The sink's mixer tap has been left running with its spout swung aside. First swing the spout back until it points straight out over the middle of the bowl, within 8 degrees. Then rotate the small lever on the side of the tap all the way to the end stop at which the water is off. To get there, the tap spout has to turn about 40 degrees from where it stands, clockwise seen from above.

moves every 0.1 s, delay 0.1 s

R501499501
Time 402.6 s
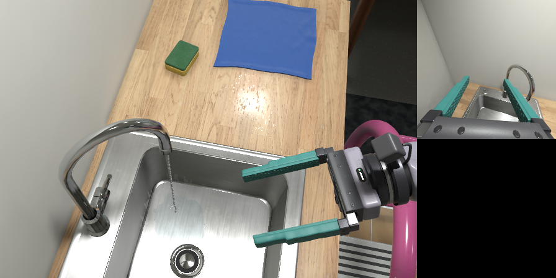C561 R514623293405527488491512599080e642558251

R500505510501500498500
R497513523502500496500
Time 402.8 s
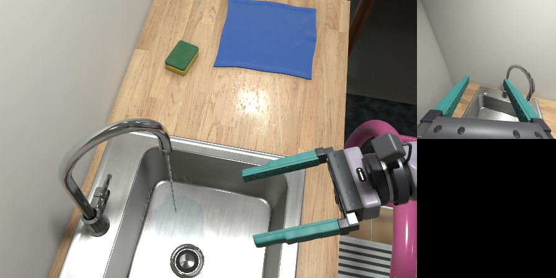C561 R514623294405527488491512599080e642558251

R494520535502499494500
R493524543503499493500
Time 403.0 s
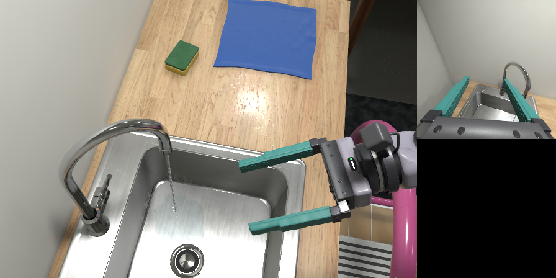C561 R513627300406531488491511599080e638556254

R492528546504499492500
R490529545504499492500
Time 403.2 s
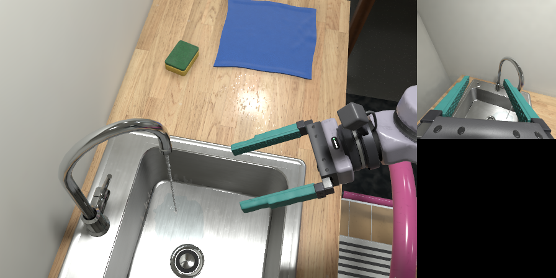C561 R511633310408537488491509599080e628554259

R487530543504500492500
R485531541504500492500
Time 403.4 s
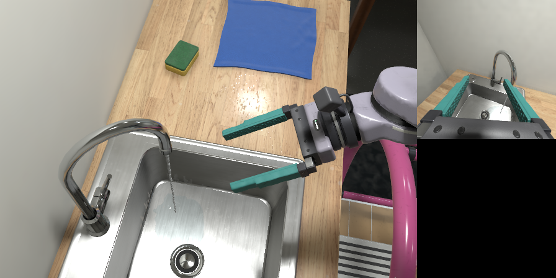C561 R508640320410543488490507599080e616554265

R482532538504500492500
R479534535504500491500
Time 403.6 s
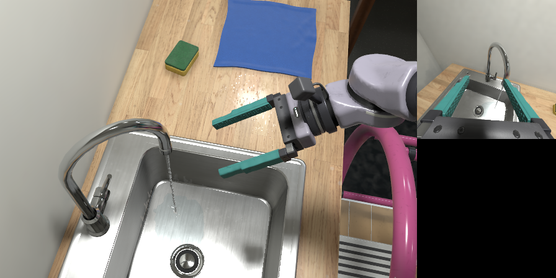C561 R504647328413549489490504599080e604554271

R475535530503500492500
R472535525503500493500e456516525
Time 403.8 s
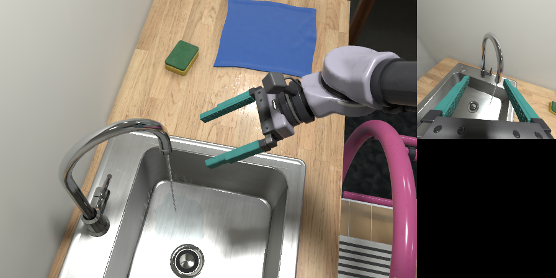C561 R499655336417555490490502599080e593557277

R470534519503500495500
R469530514
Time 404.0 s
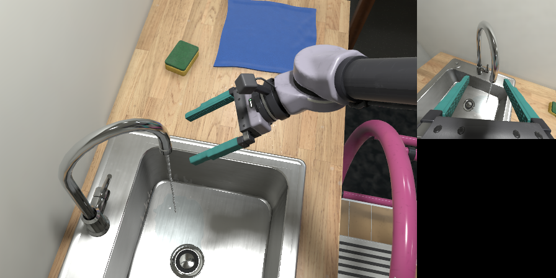C561 R492663341420559491490501599080e583560283

R471526508
R475521504500500500500
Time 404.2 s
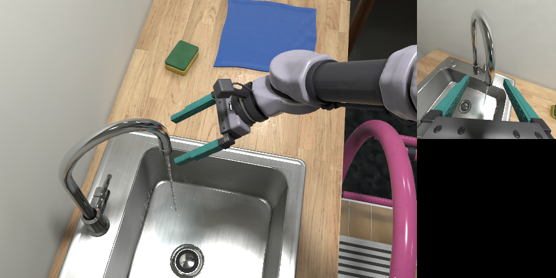C561 R485670343420560492490500599080e574564287

R480516501
R486511500
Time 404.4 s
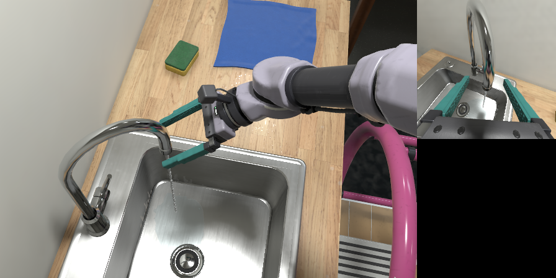C561 R479675344421560491489500599080e568568290

R492506499
hold
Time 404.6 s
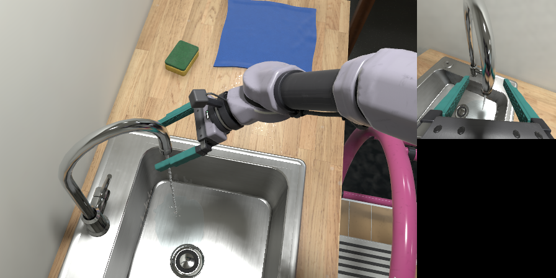C561 R477677344421560491489500599080e564570291

hold
hold
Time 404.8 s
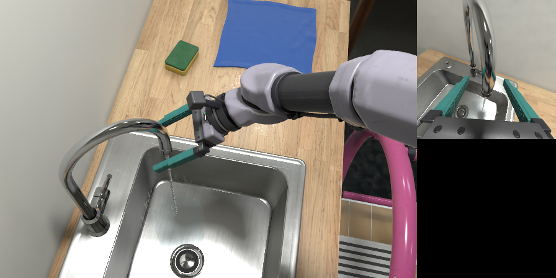C561 R476677344421560492489500599080e564570291

R501499501
hold
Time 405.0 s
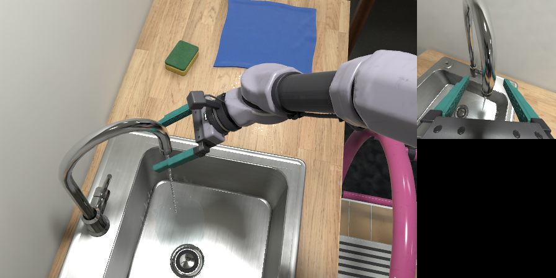C561 R476677344420560492490500599080e564570291

R502498501
hold
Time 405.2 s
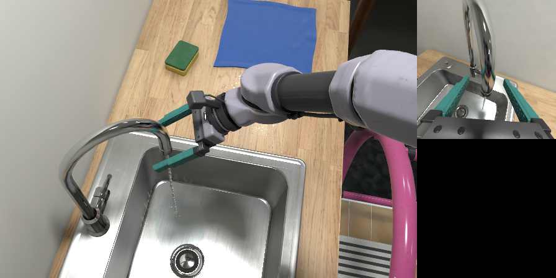C561 R476677344420560492490500599080e564570291

hold
R501499500500500500460
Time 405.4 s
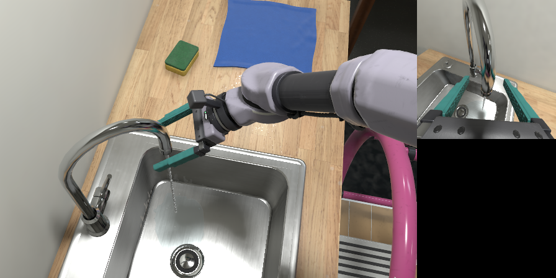C561 R476677344420560492490500599080e564570291

R501499500500500500460
R501498501500500500460
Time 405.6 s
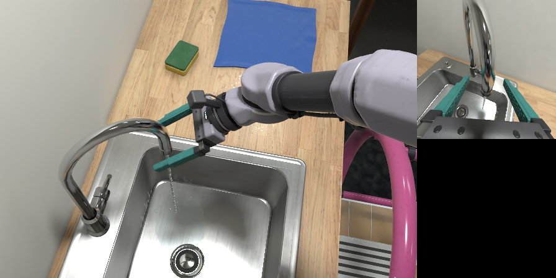C561 R476677344420560492490500599080e564570291

hold
R501499500500500500460
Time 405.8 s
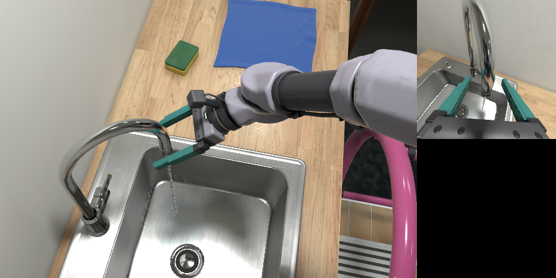C561 R476677344421560492490500599056e564570291

R501499500500500500477
hold
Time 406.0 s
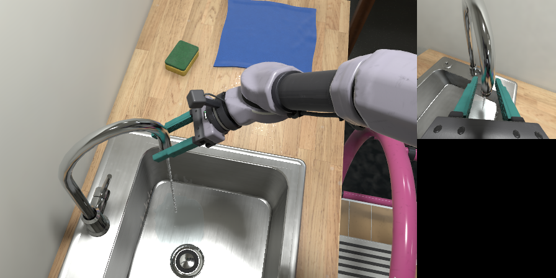C561 R476677344421560492490500599040e564570291

hold
R502499500
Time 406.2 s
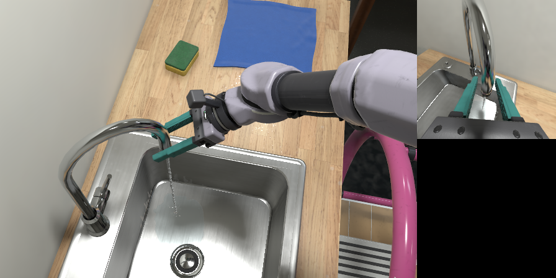C561 R476677344421560492490500599029e564570291

hold
hold
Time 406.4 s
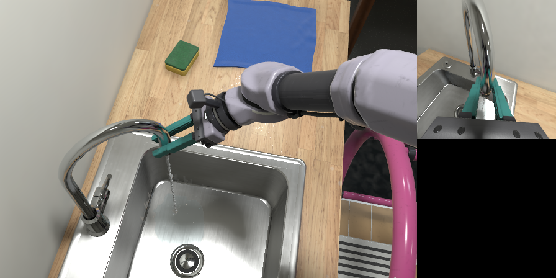C561 R476677344421560492490500599023e564570291

R503499496500500500494
R506499491
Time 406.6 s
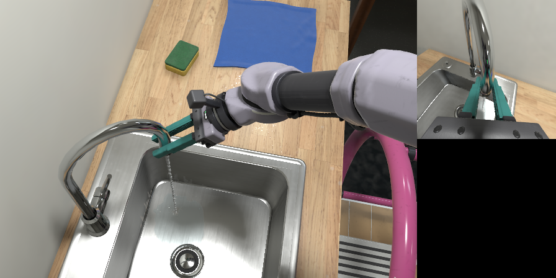C561 R476677344421560492490500599023e564570291

R508499484
R509499477
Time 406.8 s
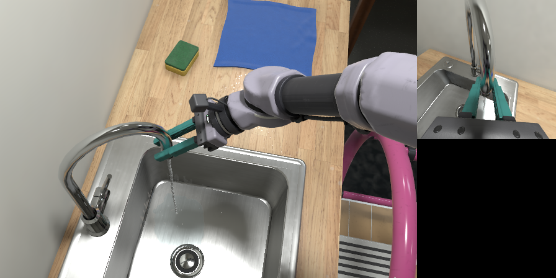C561 R478677341421560492490500600023e565569290

R509499472
R507499470
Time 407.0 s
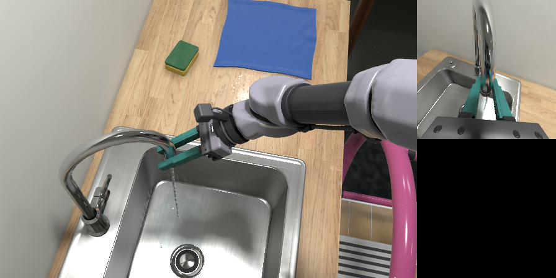C561 R480677336421560492490500600023e567568287

R505499469
R503499469
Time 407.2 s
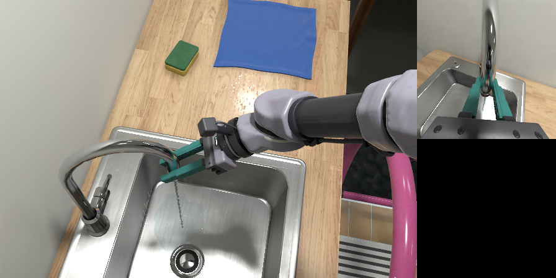C561 R481677329421560492491500600023e569566284

R502499470500500500500
R500499472
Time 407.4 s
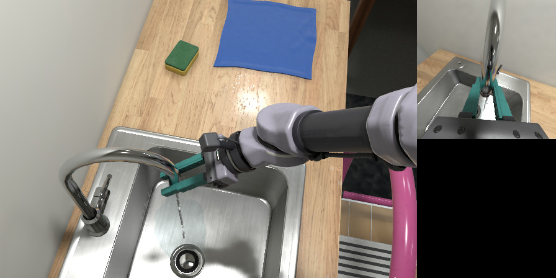C561 R481677323421560492490500600023e571564281

R499499477
R499499483
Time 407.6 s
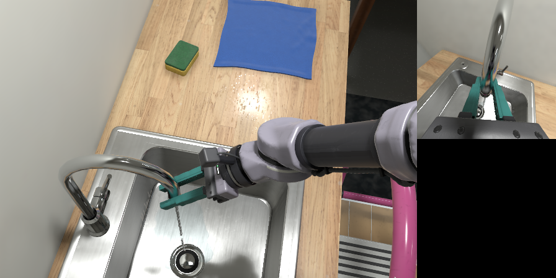C561 R481677317421560493491500600023e573563278

R499499490
R500499496
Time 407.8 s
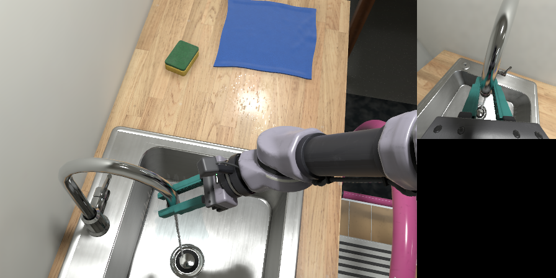C561 R480677313421560493491500600023e574562276

hold
hold
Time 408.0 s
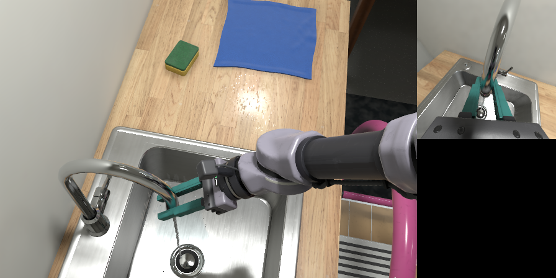C561 R480677313421560493491500600023e574562276

hold
hold
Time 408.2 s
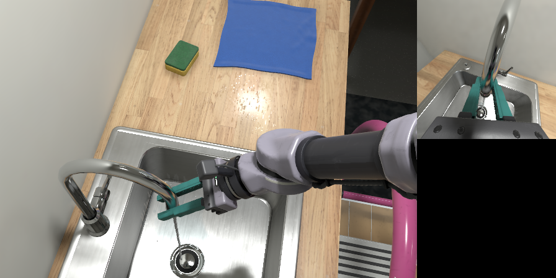C561 R480677313421560493491500600023e574562276

R501499500500500500523
hold
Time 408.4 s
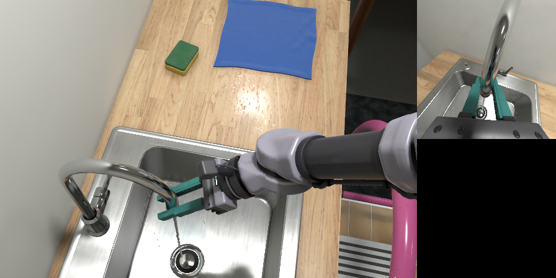C561 R480677313421560493491500600023e574562276

hold
hold
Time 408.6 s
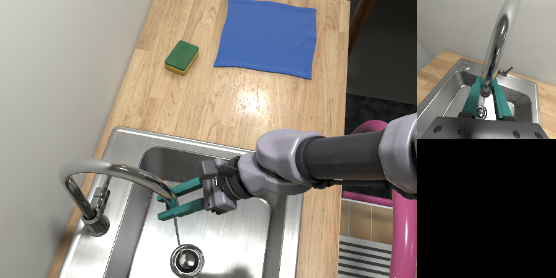C561 R480677313421560493491500600023e574562276

hold
hold
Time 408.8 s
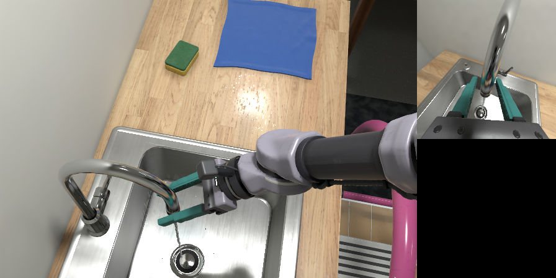C561 R480677313421560493491500600046e574562276

R503499501
R512498502
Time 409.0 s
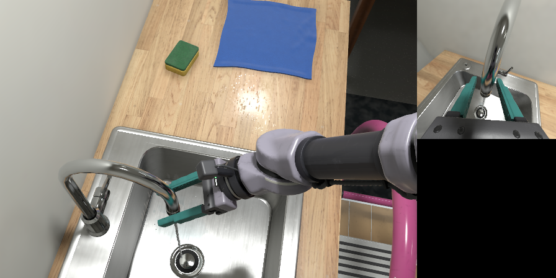C561 R480677313421560493491500600046e574562276

R523496503500500501500
R533494506
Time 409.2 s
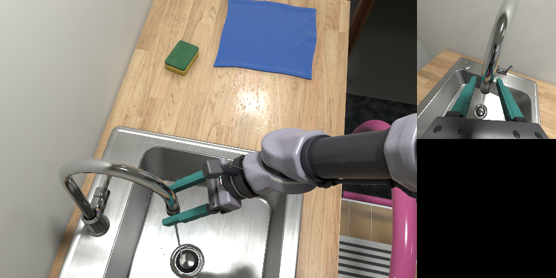C561 R484677313421560493491500600046e575562276

R537495512500500501500e521494506
R524498526499500501500
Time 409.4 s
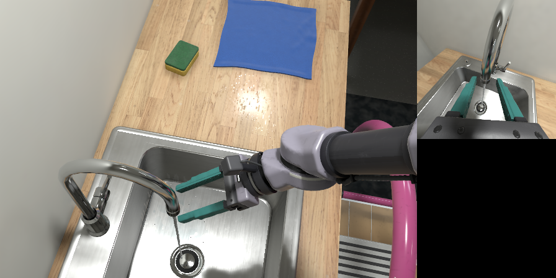C561 R491676315420560493491500600046e579560276

R506501539499500502500
R489506542
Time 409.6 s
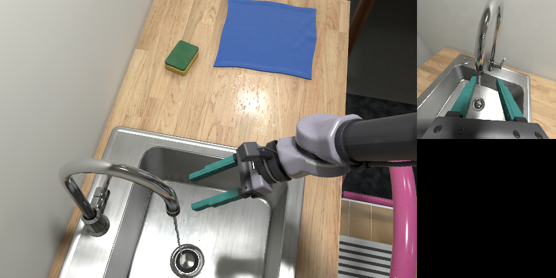C561 R495676322419559492491500600046e582560279

R480508538500500502500
R471512528500500502500
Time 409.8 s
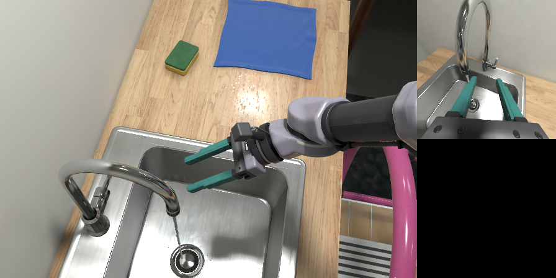C561 R491677331419558492491500600046e576563284

R464516520500500502500
R460518511
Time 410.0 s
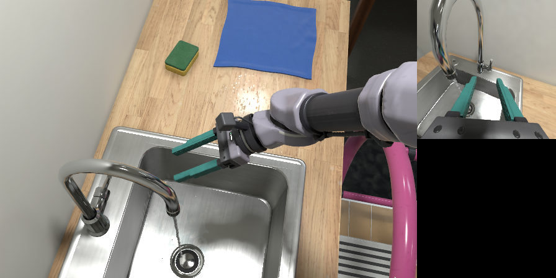C561 R484681336418557492490500600046e569567288

R460519506
R460521502e470522509
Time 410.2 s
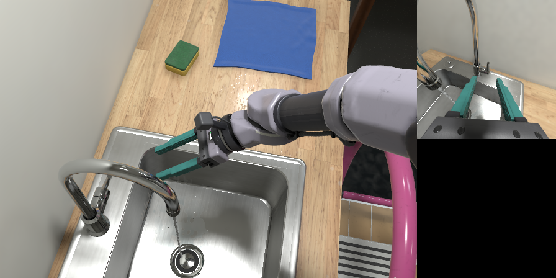C561 R475685338418556492490500600046e561572291

R461522501e471523508
R462522499e472524506
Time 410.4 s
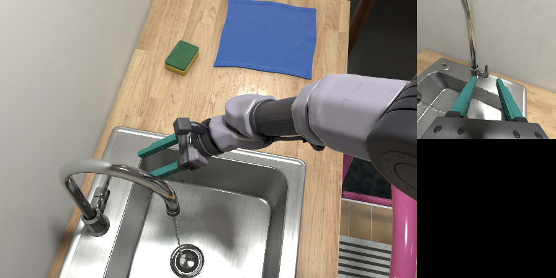C561 R466690339418556492490501600046e554577293

R465521497
R470519497
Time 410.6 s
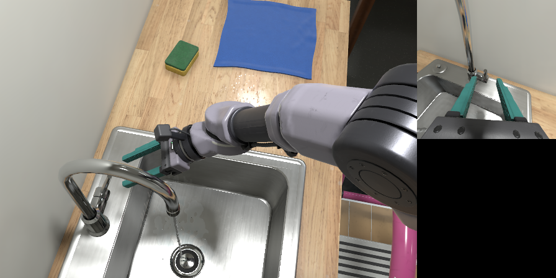C561 R457695338418556492490501600046e548582295

R476516498
R482512499
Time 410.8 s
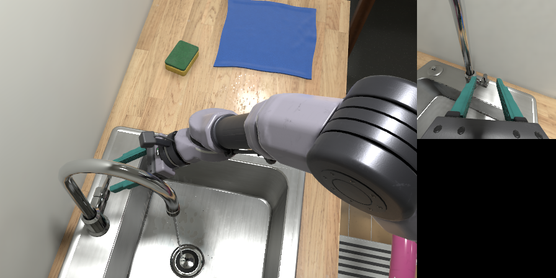C561 R451700338418556492490500600046e543587295

R487508499
R493503499
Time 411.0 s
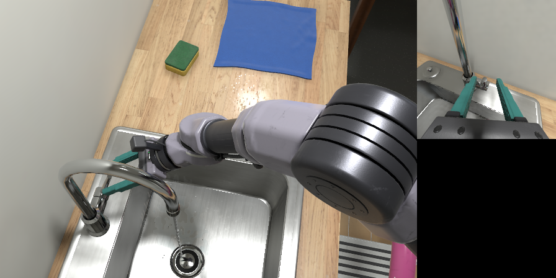C561 R447702338418556492490500600046e539590296

hold
hold
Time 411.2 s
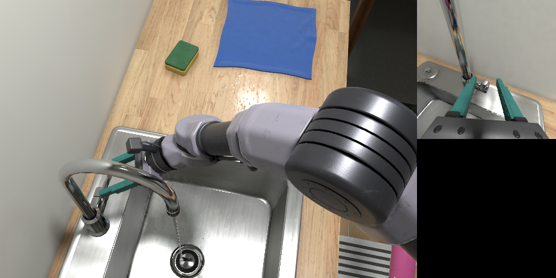C561 R446703337418556492490500600046e538592296

hold
hold
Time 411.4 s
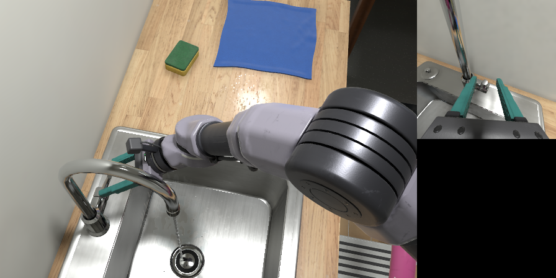C561 R446703337417556492491500600046e538592295

R501499500500500501460
R501499500500500501460
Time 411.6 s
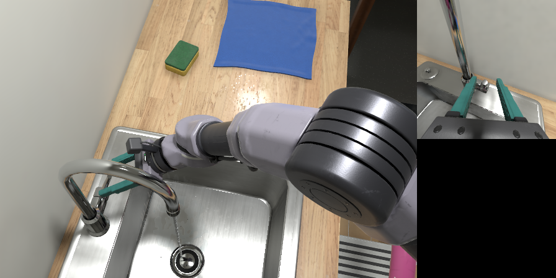C561 R446703337417556492491500600046e538592295

R502499501500500500460
hold
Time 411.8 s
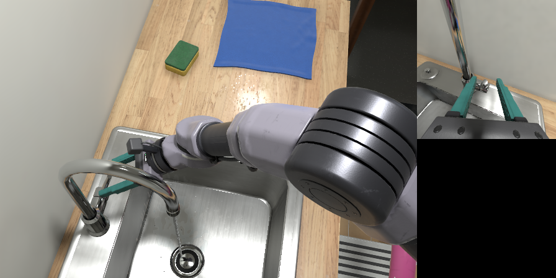C561 R446703337417555492491500600031e538592296

R501498501500500500483
hold
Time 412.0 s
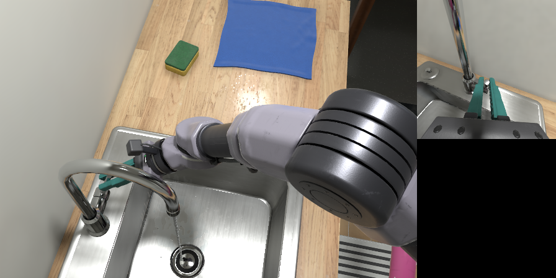C561 R446703336417555492490500600012e538592295

R501498503
R498497504
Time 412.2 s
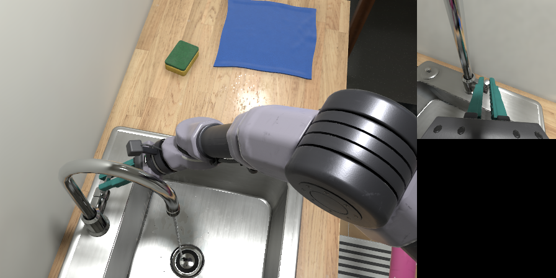C561 R446703336417556492490499600012e538592295

R494496504499501499500
R490496505499501499500
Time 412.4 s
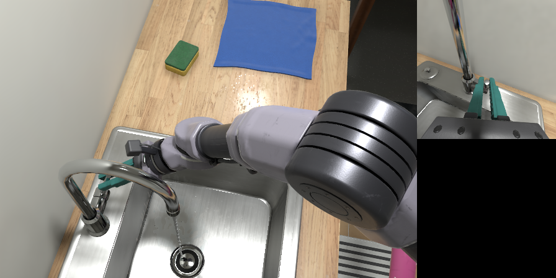C561 R445703337418556493491499600012e538592295

R488496505498500499500
R487496506499500499500
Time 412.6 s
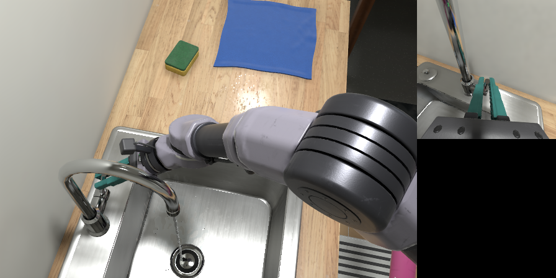C561 R443702337419558492491500600011e537592294

R486497506
R487498506
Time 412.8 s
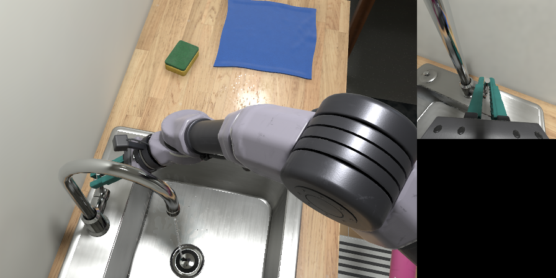C561 R441702337420559491490502599012e537593295

R489498506502501501500
R492498506
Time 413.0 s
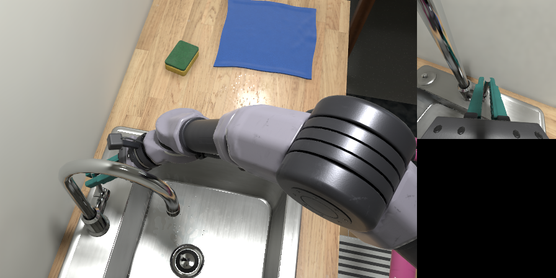C561 R439702338420559491490502599012e536594295

R491498506
R491498506
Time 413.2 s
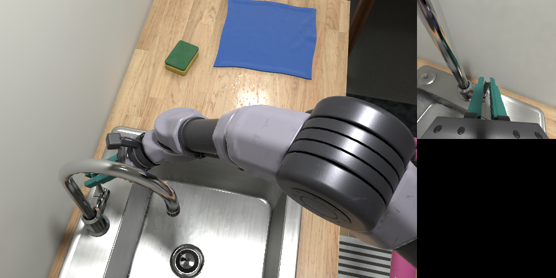C561 R438702338420559490490502599012e536594295

hold
hold
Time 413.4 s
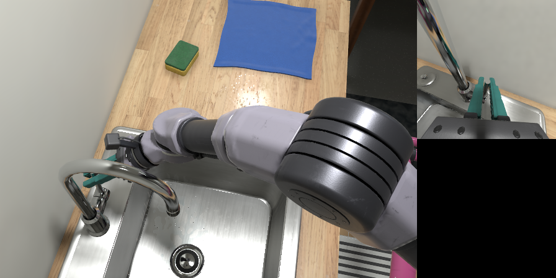C561 R438702338420559491490502599012e535595295

hold
R496498506502501501538
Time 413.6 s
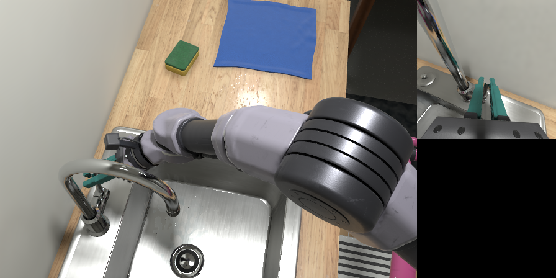C561 R438702338420559491490502599012e535595295

R498498505
R499498505
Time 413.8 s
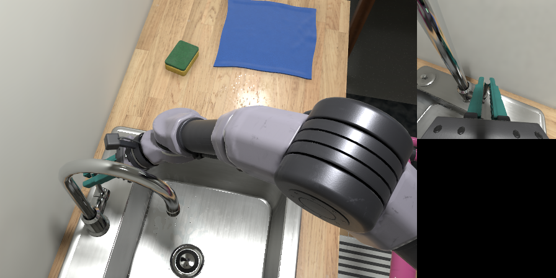C561 R438702338420559491490502599012e535595295

R500498505
R501498505
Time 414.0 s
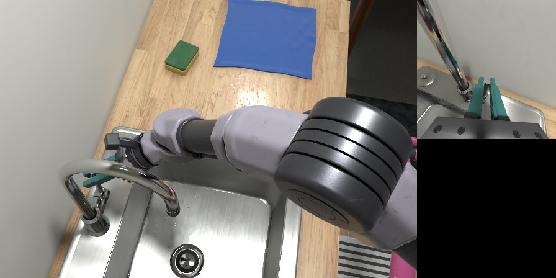C561 R437702338420559491491502600023e535594295

R504498500
R510493500
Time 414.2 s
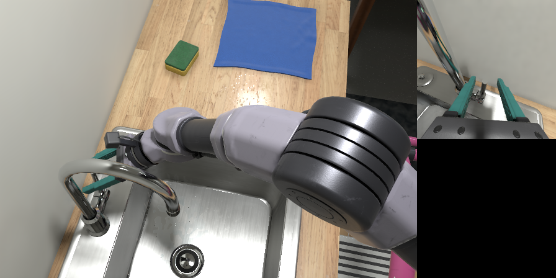C561 R437702339419559492491501600050e535595295

R517487502
R527480504
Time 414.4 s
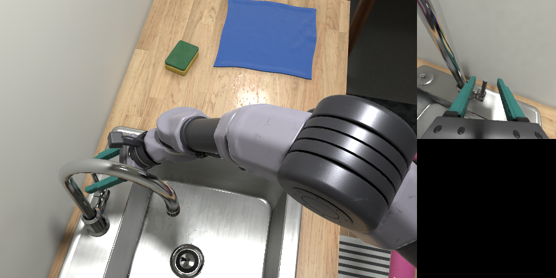C561 R440700339419559492491500600050e536593294

R535475506
R540472509
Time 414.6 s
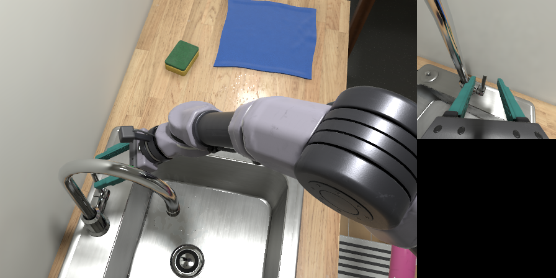C561 R446696340419558493491500600050e540589294

R541471511500500499500e531475502
R541472513
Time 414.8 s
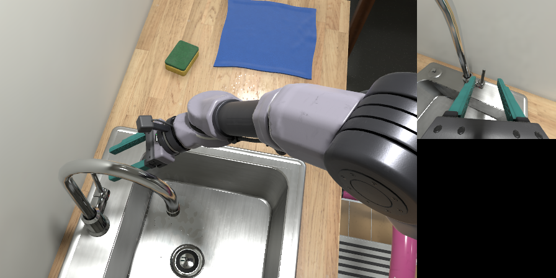C561 R455690342419558493491500600050e546583293

R538474514
R531479513
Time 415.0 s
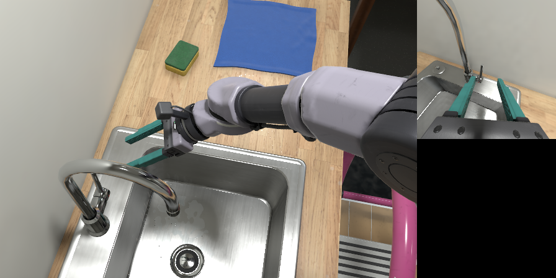C561 R464684345419559493492500600050e553578294

R523485510
R512492505
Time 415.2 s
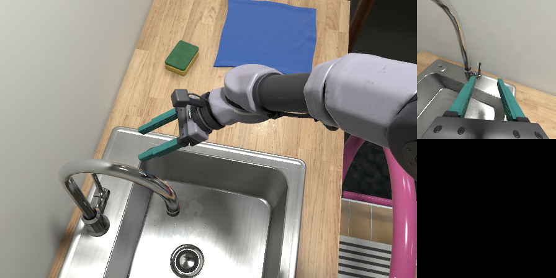C561 R470680348420559493491500600050e558574294

hold
hold
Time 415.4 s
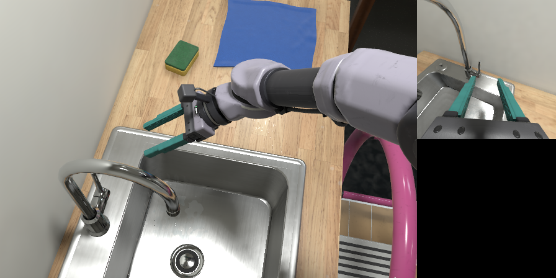C561 R472678348420559493491500600050e560573294

hold
hold
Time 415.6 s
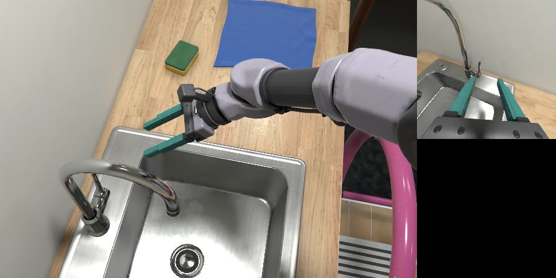C561 R471679348420559493491500600050e560573294

hold
hold
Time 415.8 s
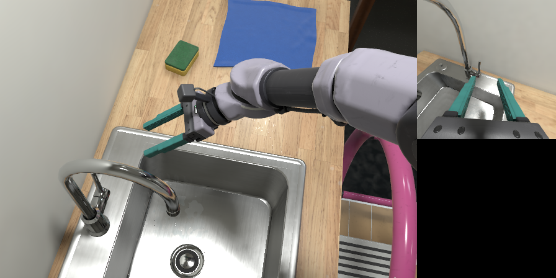C561 R471679348420559493491500600050e560573294

hold
hold
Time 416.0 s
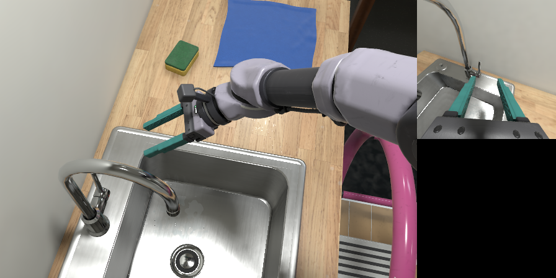C561 R471679348420559493491500600050e560573294

hold
hold
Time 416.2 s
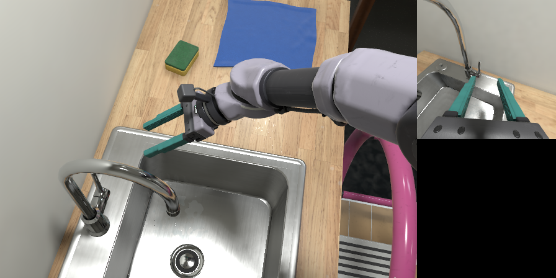C561 R471679348420559493491500600050e560573294

hold
hold
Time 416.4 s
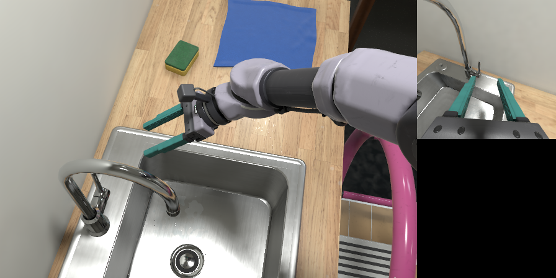C561 R471679348420559493491500600050e560573294

hold
hold
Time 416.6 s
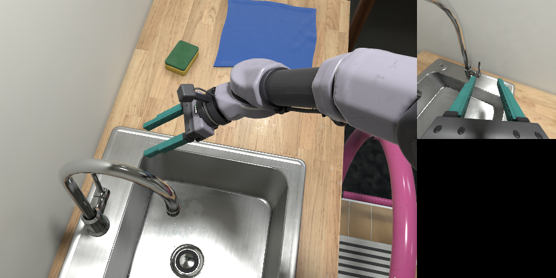C561 R471679348420559493491500600050e560573294

hold
hold
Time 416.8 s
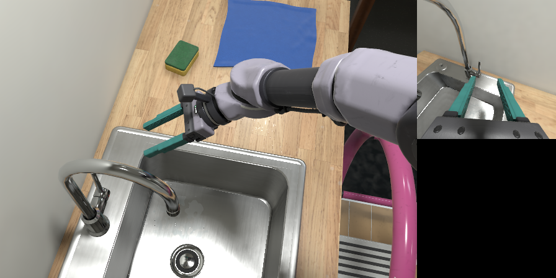C561 R471679348420559493491500600050e560573294

done
